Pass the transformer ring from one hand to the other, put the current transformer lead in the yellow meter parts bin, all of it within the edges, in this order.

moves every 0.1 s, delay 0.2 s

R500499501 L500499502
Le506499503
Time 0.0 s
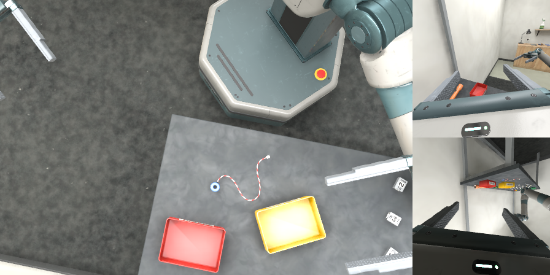C583 R407713305558522421582482555128e421734414 L550666234404518479477486596128e633736244

Le513497506
R501499502 Le520495510
Le522494511
L501498501e522494511
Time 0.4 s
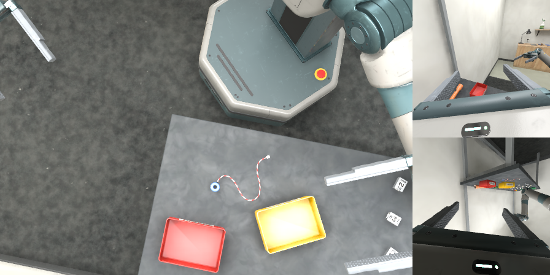C583 R407713305558522421582482555128e421734414 L550666234404518479477486596128e637735246

Le521494511
Le521493512
Le520492512
Le520492512
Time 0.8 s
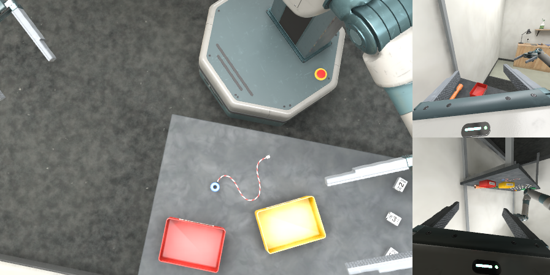C583 R407713305558522421582482555128e421734415 L550666234404518479477486596128e643733249

Le519491511
Le518491511
Le518490511
Le518489512
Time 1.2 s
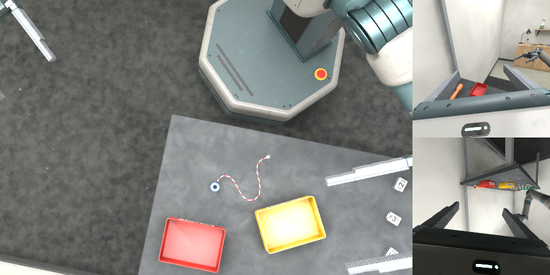C583 R407713305558522421582482555128e421734414 L550666234404518479477486596128e651730253

Le518489512
Le517488512
Le517488512
Le516487512
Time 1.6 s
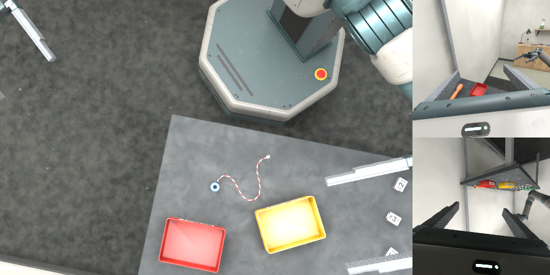C583 R407713305558522421582482555128e421734414 L550666234404518479477486596128e659725258

Le516487512
Le515486512
Le516486513
Le515485513
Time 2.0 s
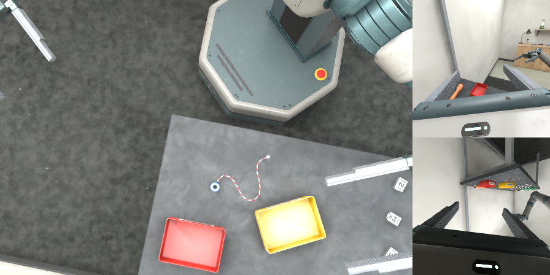C583 R407713305558522421582482555128e421734414 L550666234404518479477486596128e665721263

Le515484513
Le514482513
Le514483513
Le513482513
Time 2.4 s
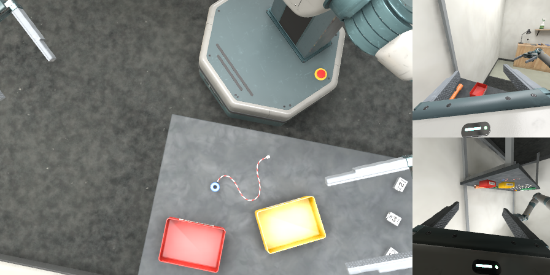C583 R407713305558522421582482555128e421734414 L550666234404518479477486596128e669716267

Le512484512
hold
hold
hold
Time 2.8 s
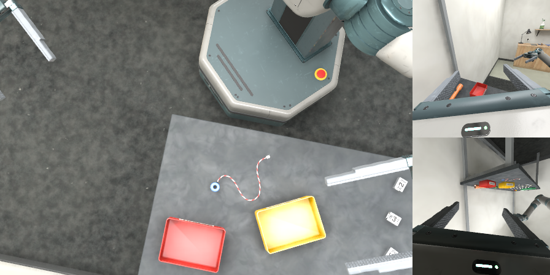C583 R407713305558522421582482555128e421734414 L550666234404518479477486596128e674710272

R506500498500500501500
R514500494501500502500
R527502488502501503500
R539502482504502504488
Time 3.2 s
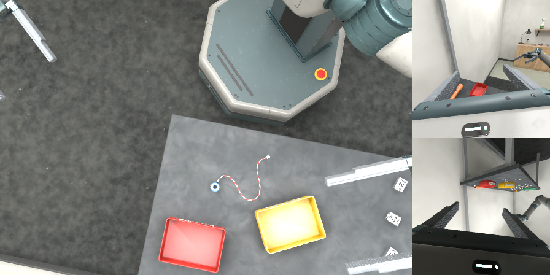C583 R409714304557524421582483555128e421735414 L550666234404518479477486596128e675709272

R549504477505502505500
R554505474505502505484
R556507473505502506500
R556507472505502506491
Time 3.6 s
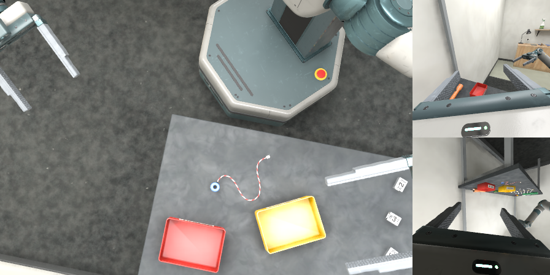C583 R423715297554530422584484552107e422737414 L550666234404518479477486596128e675709272

R556506472505502506500
R556507472505502506490e506500474
R556508473505502506500
R556509473505502506491
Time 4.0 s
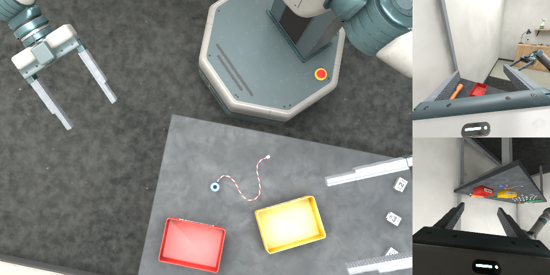C583 R446718285548541423587488548088e424738407 L550666234404518479477486596128e674709272

R555509473505502506500
R555511472505502506490
R554513472505502506500
R554514472505502506491
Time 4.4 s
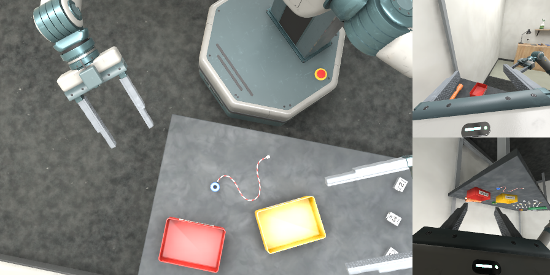C583 R464722275544549424589491545069e426737398 L550666234404518479477486596128e674709272

R553516473505502506500
R553519473506502506490
R551522473506502506500
R548527473505502506500e530502458
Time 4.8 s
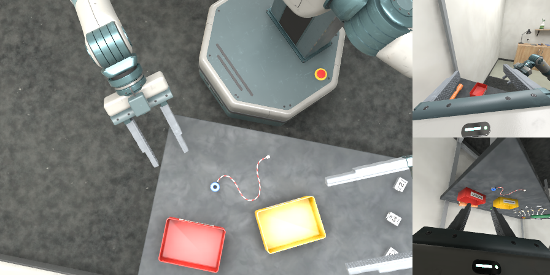C583 R483728264538557427590495543050e432735383 L550666234404518479477486596128e674709272

R542532476505502506500
R534534479504502505500
R521529486503502504500
R511521493502501503500
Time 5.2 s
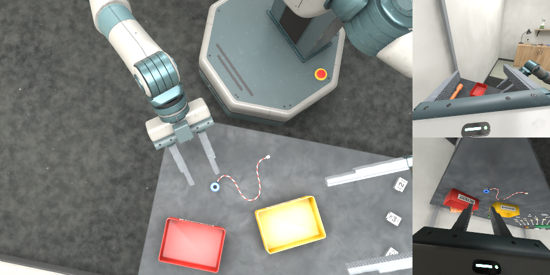C583 R502740253531565431592499540050e444735365 L550666234404518479477486596128e674709272

R503511498
hold
hold
hold
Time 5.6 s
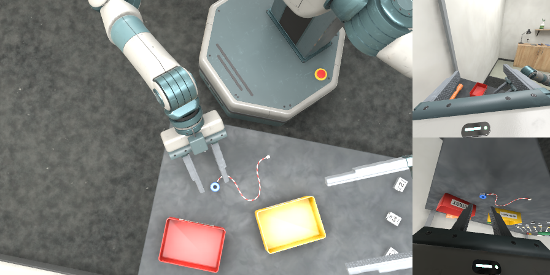C583 R504746251529568432592500539050e447737363 L550666234404518479477486596128e674709272

hold
hold
R500498502
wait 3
R502503499
R503510497
R504518494
R504523494
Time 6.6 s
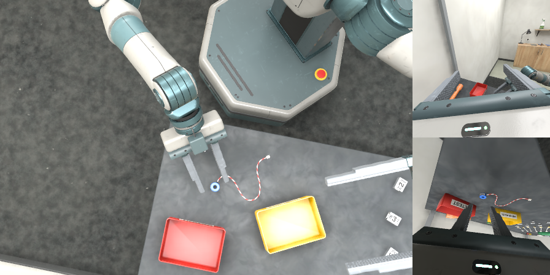C583 R505747251529568432592500539050e447738363 L550666234404518479477486596128e674709272

R503521495
R502516498
R501508500
R500503501
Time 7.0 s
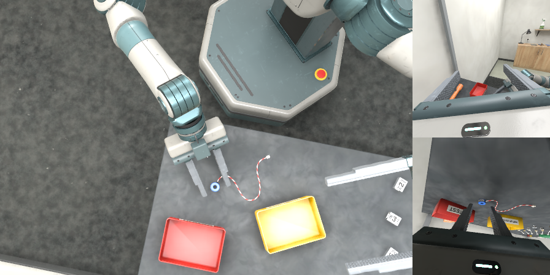C583 R506754249529568432592500539050e449741363 L550666234404518479477486596128e674709272

hold
R500499501500500500460
R500499502500500500460
R500499502500500500465
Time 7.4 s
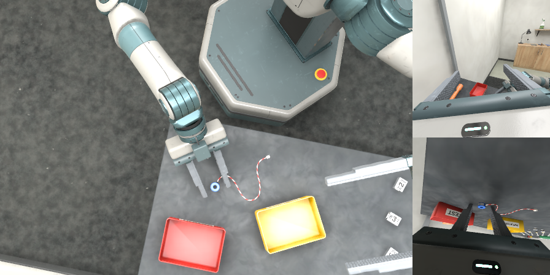C583 R506756248529568432592500539049e450742364 L550666234404518479477486596128e674709272

hold
hold
hold
R501493501 L500499503499501500500
R501488501 L499499505498502500500e496505496
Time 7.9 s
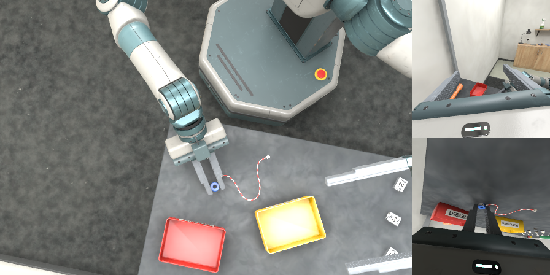C583 R506756248529568432592500539022e450742364 L550666234404518479477486596128e674709272

R501482502498496502500 L497499508496503499500e493508492
R501479502495493505500 L496499511494505499492e491510490
R501475503493489508500 L494498515492507498500e488511486
R502473505491486511500 L493499517491508498493e484513483
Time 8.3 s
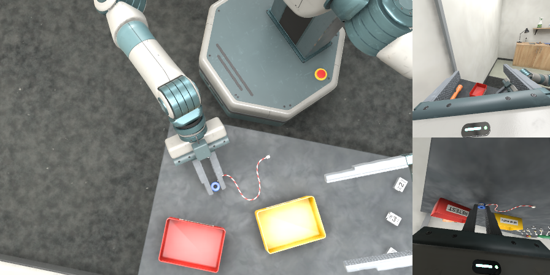C583 R506751249530567432590504543022e448739363 L549666236403518482480490598120e673711270

R502472506491484512500 L493499519489509498500e482512482
R502472507490484512500 L492500520489510497493e484513482
R502472508490484512500 L492500520489511497500e483509482
R502472510490484512500 L491499520489511497492e484507482
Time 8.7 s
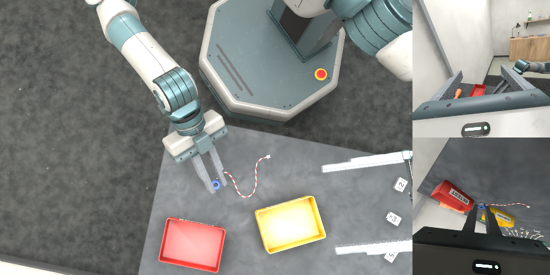C583 R507742250533564430579522557022e444732364 L547666242402519491491503600106e667716264

R503472510490484512500 L491499520488510498500e487502486
R503472511490484512500 L491500520488510498493e489498488
R503473512490484512500 L492500520489510497500
R503473513490483512500 L492500520489510497493
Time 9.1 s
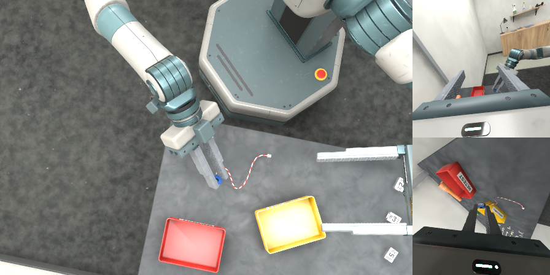C583 R507733253537561429564539566022e440727365 L544666248402521499503516599091e663718259

R503474513490483512500 L491500520489510497500
R503474514491484512500 L490500520488511498493
R502475514491484512500 L491501519489511498500
R502475515490484512500 L491501519489510498493
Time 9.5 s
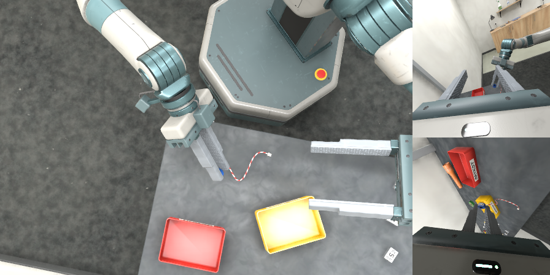C583 R508722258543558430539558572022e435718368 L540667256404525510518532593077e659714254

R503475516490484512500 L491501519489510497500
R503476517490484512500 L490501520488510497492
R502476517490484512500 L490501519488510497500
R502477517490484512500 L490501519489510498493
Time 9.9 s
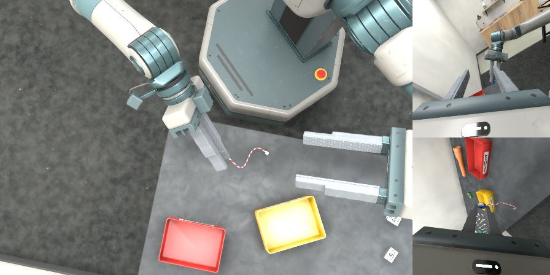C583 R509713263548556432514571569022e431711370 L536668262407531518531544585062e655710250

R502477517490484512500 L490501518489510498500
R503477518491484513500 L490502519489511498493
R503477518491484513500 L489503518489511497500
R503477519490484512500 L489503518489510497493
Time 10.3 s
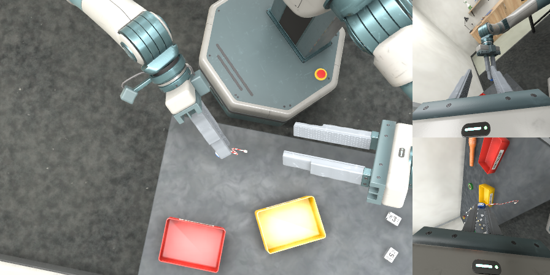C583 R510706268552556435492579561022e429707372 L533668268410536524541553574048e652706247

R502478519490483512500 L489503518488510497500
R502478520490484512500 L489503518488510498493
R502479520491484512500 L488504517489510498500
R502479520490484512500 L488505516489510498500
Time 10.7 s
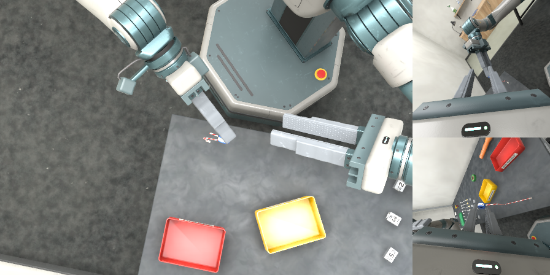C583 R511698275556557440465582545022e427700374 L528670274415544531553562558034e647697241

R502480520490484512500 L488505516489510497500
R502480520490484512500 L487506516489510497500
R502480520491484512500 L487507515489510498500
R502480520491484512500 L487507513489510498497
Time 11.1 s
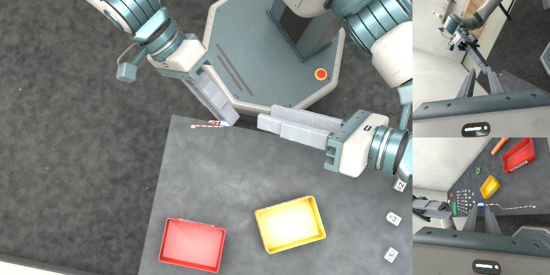C583 R511690282559559444445580526022e426696376 L523672280421551535562567541034e641689238

R502482518492486511500 L489507510490508498500
R502485516493488509500 L491506508492507498497
R502489512495491507500 L494504506495505499497
R501493508496494504500 L496502504497503500497
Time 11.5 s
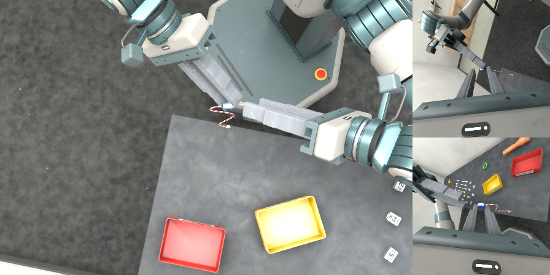C583 R512684288560561449431572506022e426691376 L519675283427558536567570525034e636682235

R501496504498497502500
L500499502499500500500
L500499502
hold
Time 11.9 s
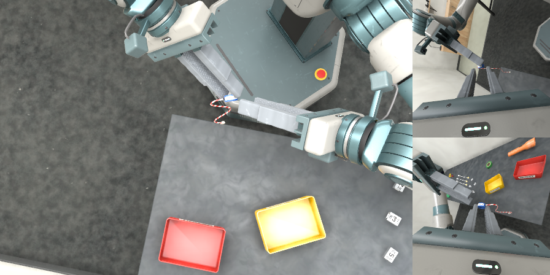C583 R512682290561562450428570500022e426690376 L518676284428559537568570522031e635680235

R500499502
hold
hold
hold
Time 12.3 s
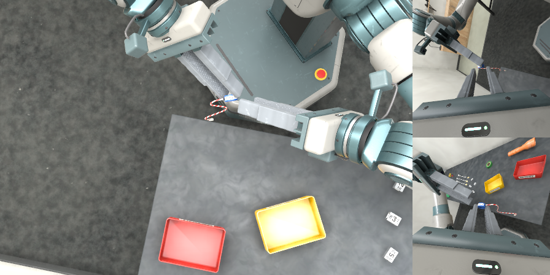C583 R512682290561562450428570500022e426689376 L518676284428559536568570521031e634680235

hold
L501498503
hold
hold
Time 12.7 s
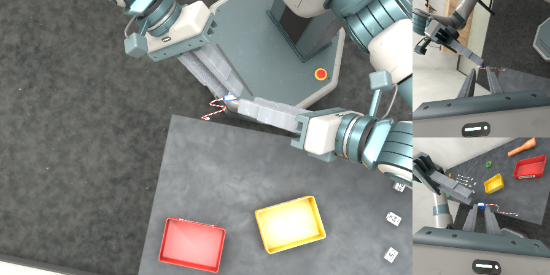C583 R512682290561562450428570500022e426689376 L518676284428559536568570522031e634680235

hold
hold
L497501503
L493504504
L488508506
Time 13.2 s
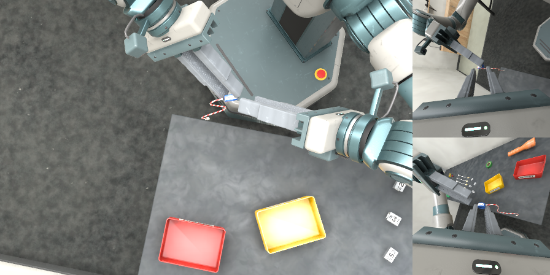C583 R512682290561562450428570500022e426689376 L518676284428559536568570522031e634680235

L486511507
L486511508
L487510507e490499495
L490508506e491499496
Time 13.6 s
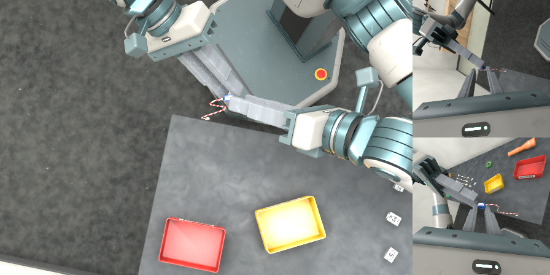C583 R512682290561562450428570500022e426689376 L513680286428559536568570521031e632678234

L492506505
L496502504
hold
L500499502
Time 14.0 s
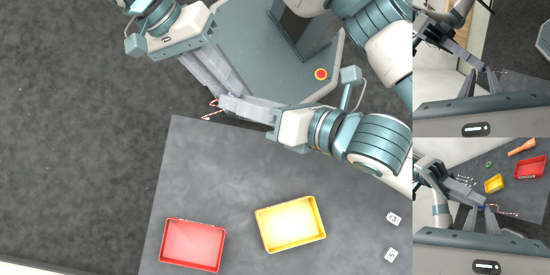C583 R512682290561562450428570500022e426689376 L510682288428559536568570521031e629677233

L500499502500500500469
hold
hold
hold
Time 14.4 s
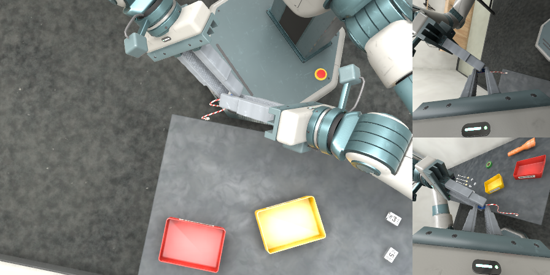C583 R512682290561562450428570500022e426689376 L510683288428559536568570522021e629677232

hold
hold
R501499502500500500527
hold
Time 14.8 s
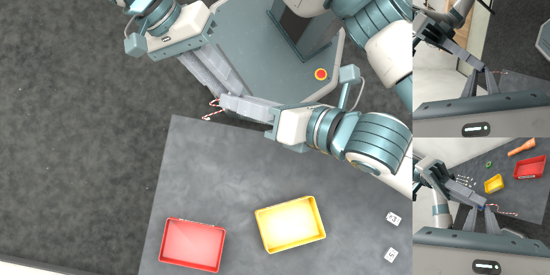C583 R512682290561562450428570500022e426689376 L509683288428559536568570521021e629677232

hold
hold
R499498504
R497496508
R491493517 L501499501
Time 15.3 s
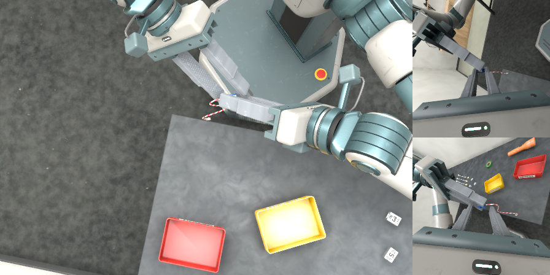C583 R512682290561562450429570500049e426689376 L509682288428559536568570522021e629677232

R485489528 L502499499500499500500
R477488539 L503499497501497499500
R472488545 L505500494503495499500
R467490548500500500526 L507500491504493498500
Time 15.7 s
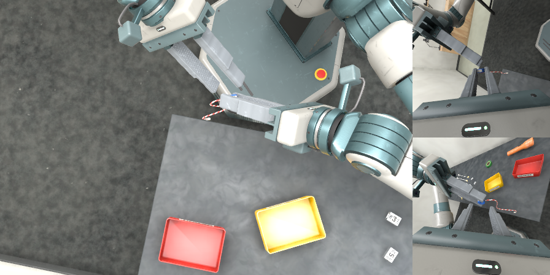C583 R508680297560562450428570500049e422689383 L510682287428559536568570522021e630677233

R465492549 L509501487505491498500
R465495547500499500540 L511501483506489497500
R467497543500499500527 L514501479507487497500
R472499535500499500531 L516501476508484496500
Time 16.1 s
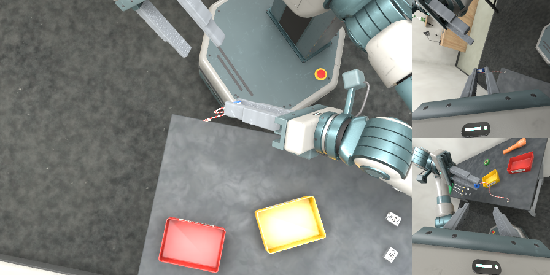C583 R496676314560562449429570500089e416691400 L512683283426558533567567532021e634682234

R480499525 L518501473509483496500
R489500515 L518502472510482495500
R495499507501500501500 L519502471510481495500
L519502472509481495500
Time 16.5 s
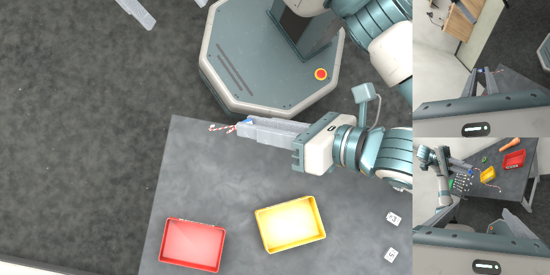C583 R486676326561561449429570499128e413695410 L518684274423559524561559552021e641689237

L519501472509481495500
L518501472510481495500
L518502472510481495500
L518502472510481495500
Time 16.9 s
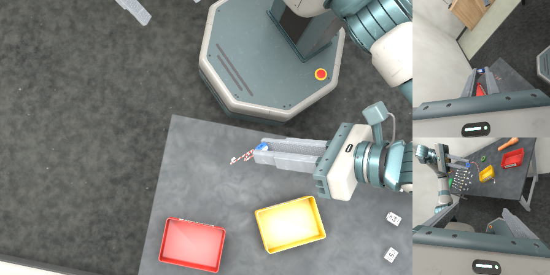C583 R486676326560562450428569500128e413694410 L525685263422561513550548573021e645694240

L519501472509481495500
L519501472510481495500
L519502472510481495500e507503504
L518502472510481496500
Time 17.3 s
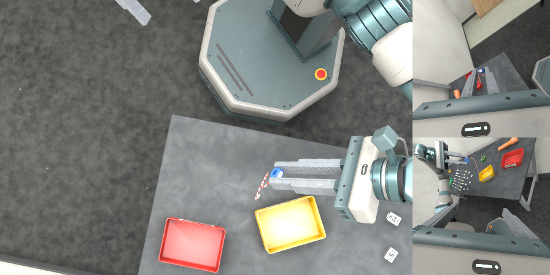C583 R486676326560562450428569500128e413694410 L532686252424565503533534588021e647697241

L518501473509482495500
L518500472509482495500
L518501472510481495500
L518501473509481495500
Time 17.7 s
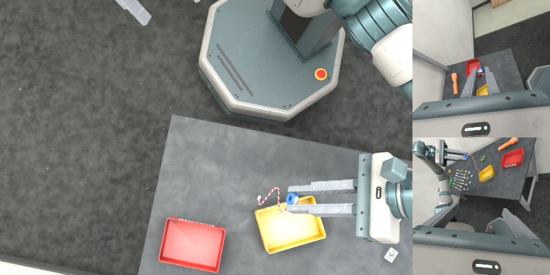C583 R486676326560562450428569500128e413694410 L538687242427569495515522596021e648698243

L517501475509482496500
L515501478508485496500
L513501480507487496500
L511500484505489497500
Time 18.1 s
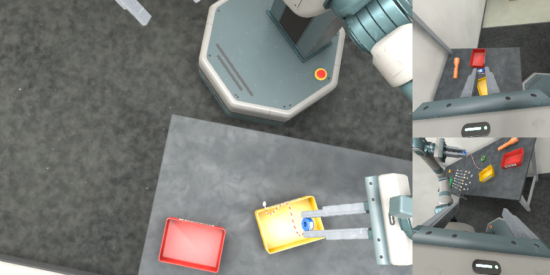C583 R486676326560562450428569500128e413694410 L544687232434574488493509599021e648698242

L509500488504491498500
L507499491503493498500
L505499495502495499500
L503499498501497499500
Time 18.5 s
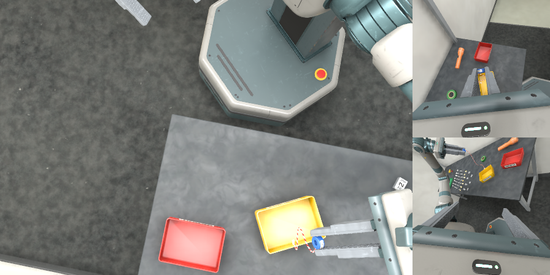C583 R486676326560562450428569500128e413694410 L549688224439578485477501597021e648697242

hold
hold
hold
L500499501
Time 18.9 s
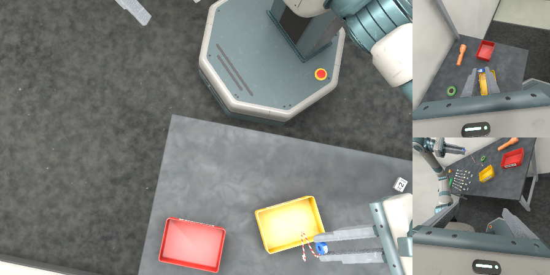C583 R486676326560562450428569500128e413694410 L550688223440579484474500596021e647697242

hold
hold
hold
hold
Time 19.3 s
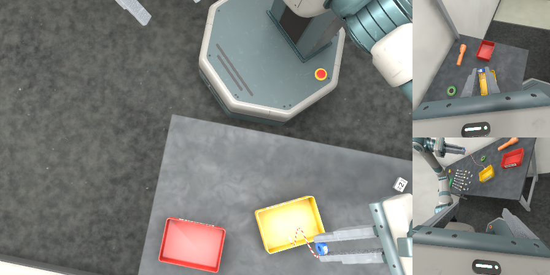C583 R486676326560562450428569500128e413694410 L550688223440579484474500597021e647697242

hold
hold
hold
hold
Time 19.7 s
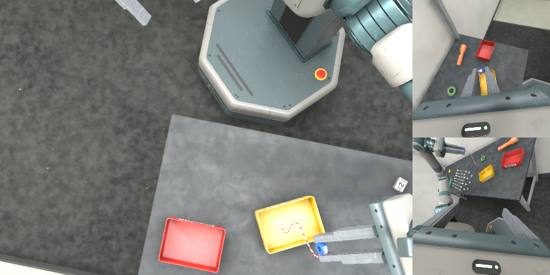C583 R486676326560562450428569500128e413694410 L550688223440579484474500596021e647697242

hold
hold
hold
hold
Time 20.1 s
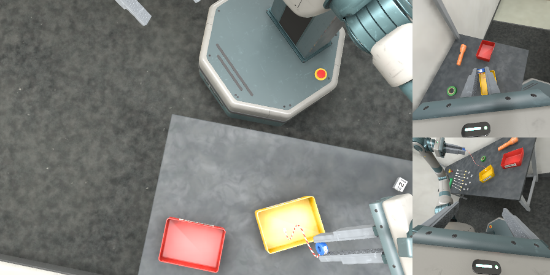C583 R486676326560562450428569500128e413694410 L550688223440579484474500597021e647697242

hold
hold
hold
hold
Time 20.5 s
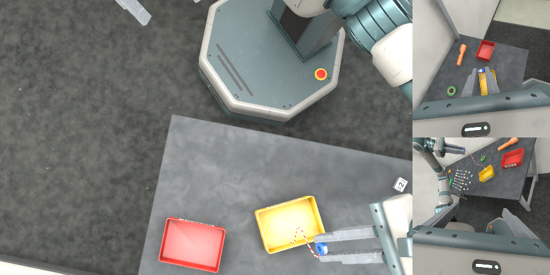C583 R486676326560562450428569500128e413694410 L550688223440579484474500596021e647697242

hold
L498502501
L495506500
L490514499
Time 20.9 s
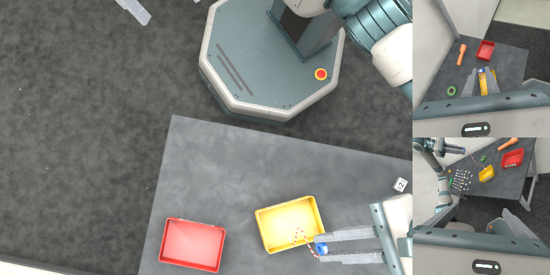C583 R486676326560562450428569500128e413694410 L550688223440579484474500596021e647697242

L485521498
L483529497
L485533498
L497535501
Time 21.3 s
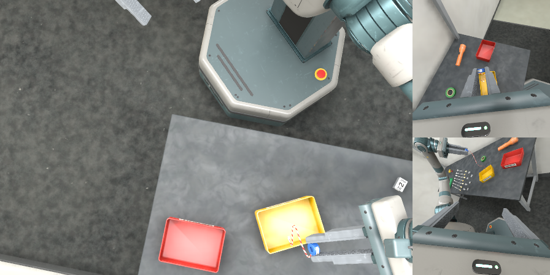C583 R486676326560562450428569500128e413694410 L545694222441579484474500597021e648698242

L510534505
L520532508
L525531509
L524532509
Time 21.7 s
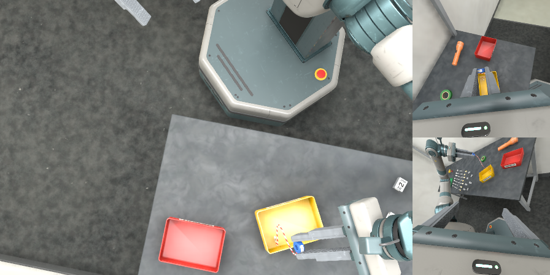C583 R485676326560562450428569500128e413694410 L545708222440578483474500596021e653707248

L521533508
L513536508
L504538508e514516520
L494538509
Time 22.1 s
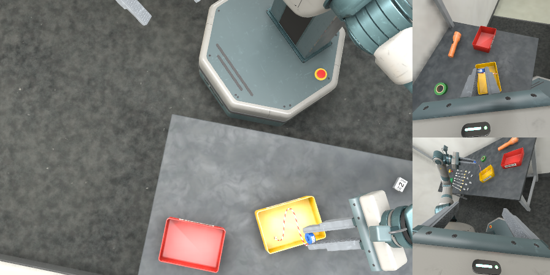C583 R486676326560562450428569500128e413694410 L552718224440578483474500596021e659716255

L488536512
L486535514
L487535514e500513506
L492536510e499521509
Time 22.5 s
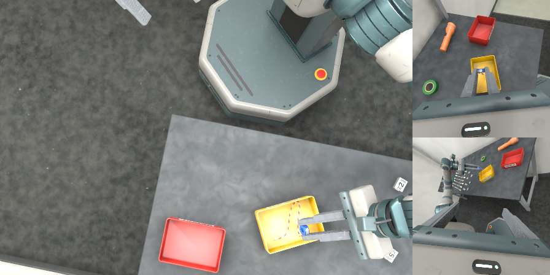C583 R486676326560562450428569500128e413694410 L551733227440579484474500596021e663721260

L497535504
L503531498
L507525495
L507518494
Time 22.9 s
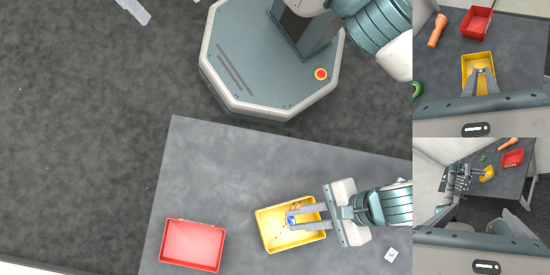C583 R486676326560562450428569500128e413694410 L548748230440579484474500597021e663728265

L506512495
hold
L502502500
hold
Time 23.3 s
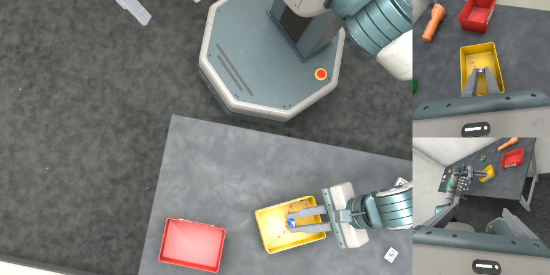C583 R486676326560562450428569500128e413694410 L550755228440578484474500597021e665731269

L500499501
hold
hold
hold
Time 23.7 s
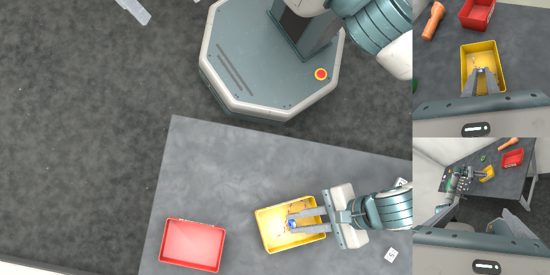C583 R486676326560562450428569500128e413694410 L550755228440579484474500597021e665731269

hold
L500498501
hold
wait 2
L500499501500500500514
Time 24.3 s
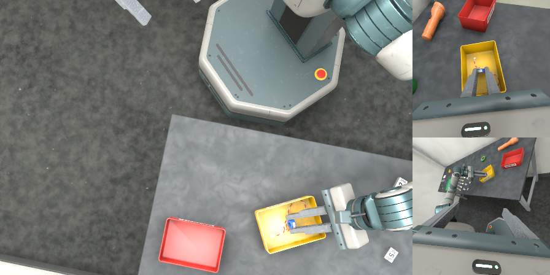C583 R486676326560562450428569500128e413694410 L550755228440579484474500597021e665731268

hold
hold
hold
L501495501
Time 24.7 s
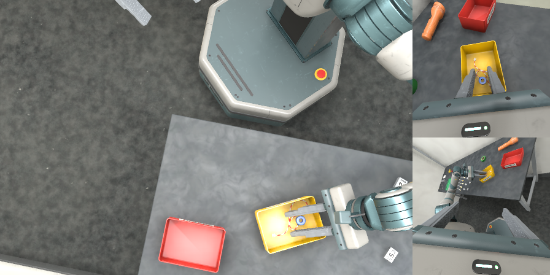C583 R486676326560562450428569500128e413694410 L550755228440579484474500597035e665731268

L502490501
L505480502
L508468504
L512456505
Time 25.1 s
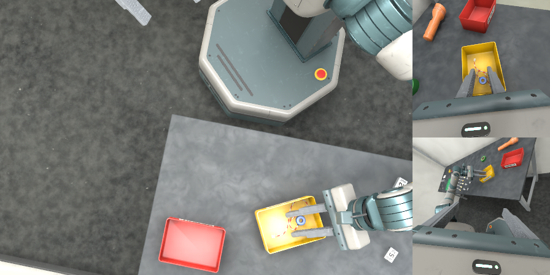C583 R486676326560562450428569500128e413694410 L551752228440579484474500596035e664731268

L515449506e498487490
L519445506500500500530e498485489
L521445507e496485488
L522447507500500500540e495486488
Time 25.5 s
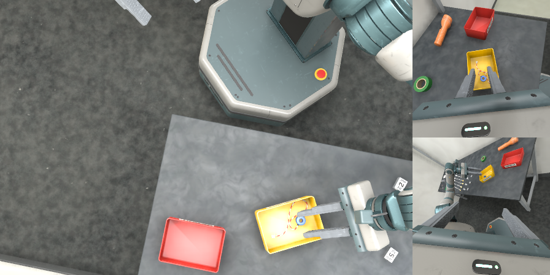C583 R486676326560562450428569500128e413694410 L555737229440578483474500596035e664729266

L522451507500501500532e496486489
L519460506500500500540e496488490
L513472505500500499531
L508483504
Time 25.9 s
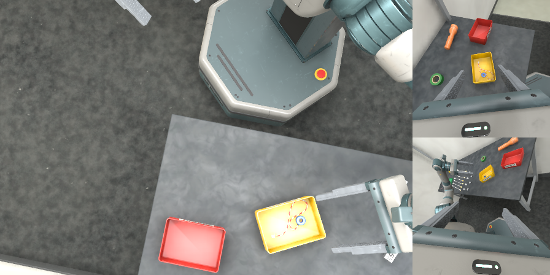C583 R486676326560562450428569500128e413694410 L564717231440578483474500596115e663723262

hold
hold
hold
hold
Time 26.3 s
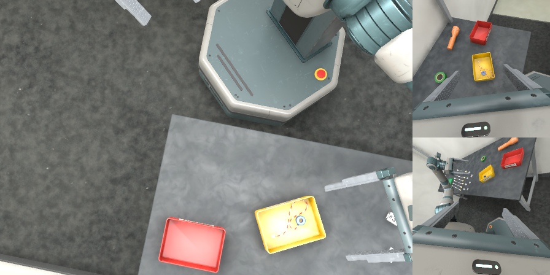C583 R486676326560562450428569500128e413694410 L566713232441579483474500596128e662721260

hold
hold
hold
hold
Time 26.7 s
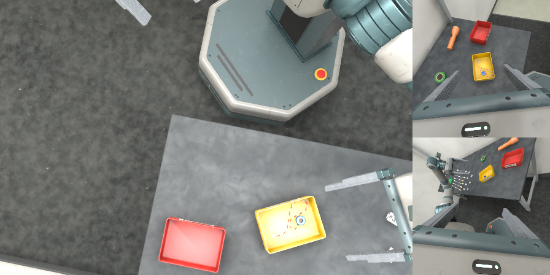C583 R486676326560562450428569500128e413694410 L566713232441579483474500596128e662721260

hold
hold
hold
hold
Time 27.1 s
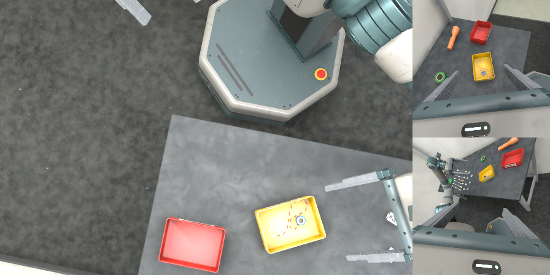C583 R486676326560562450428569500128e413694410 L566713232441579483474500596128e662721260

done
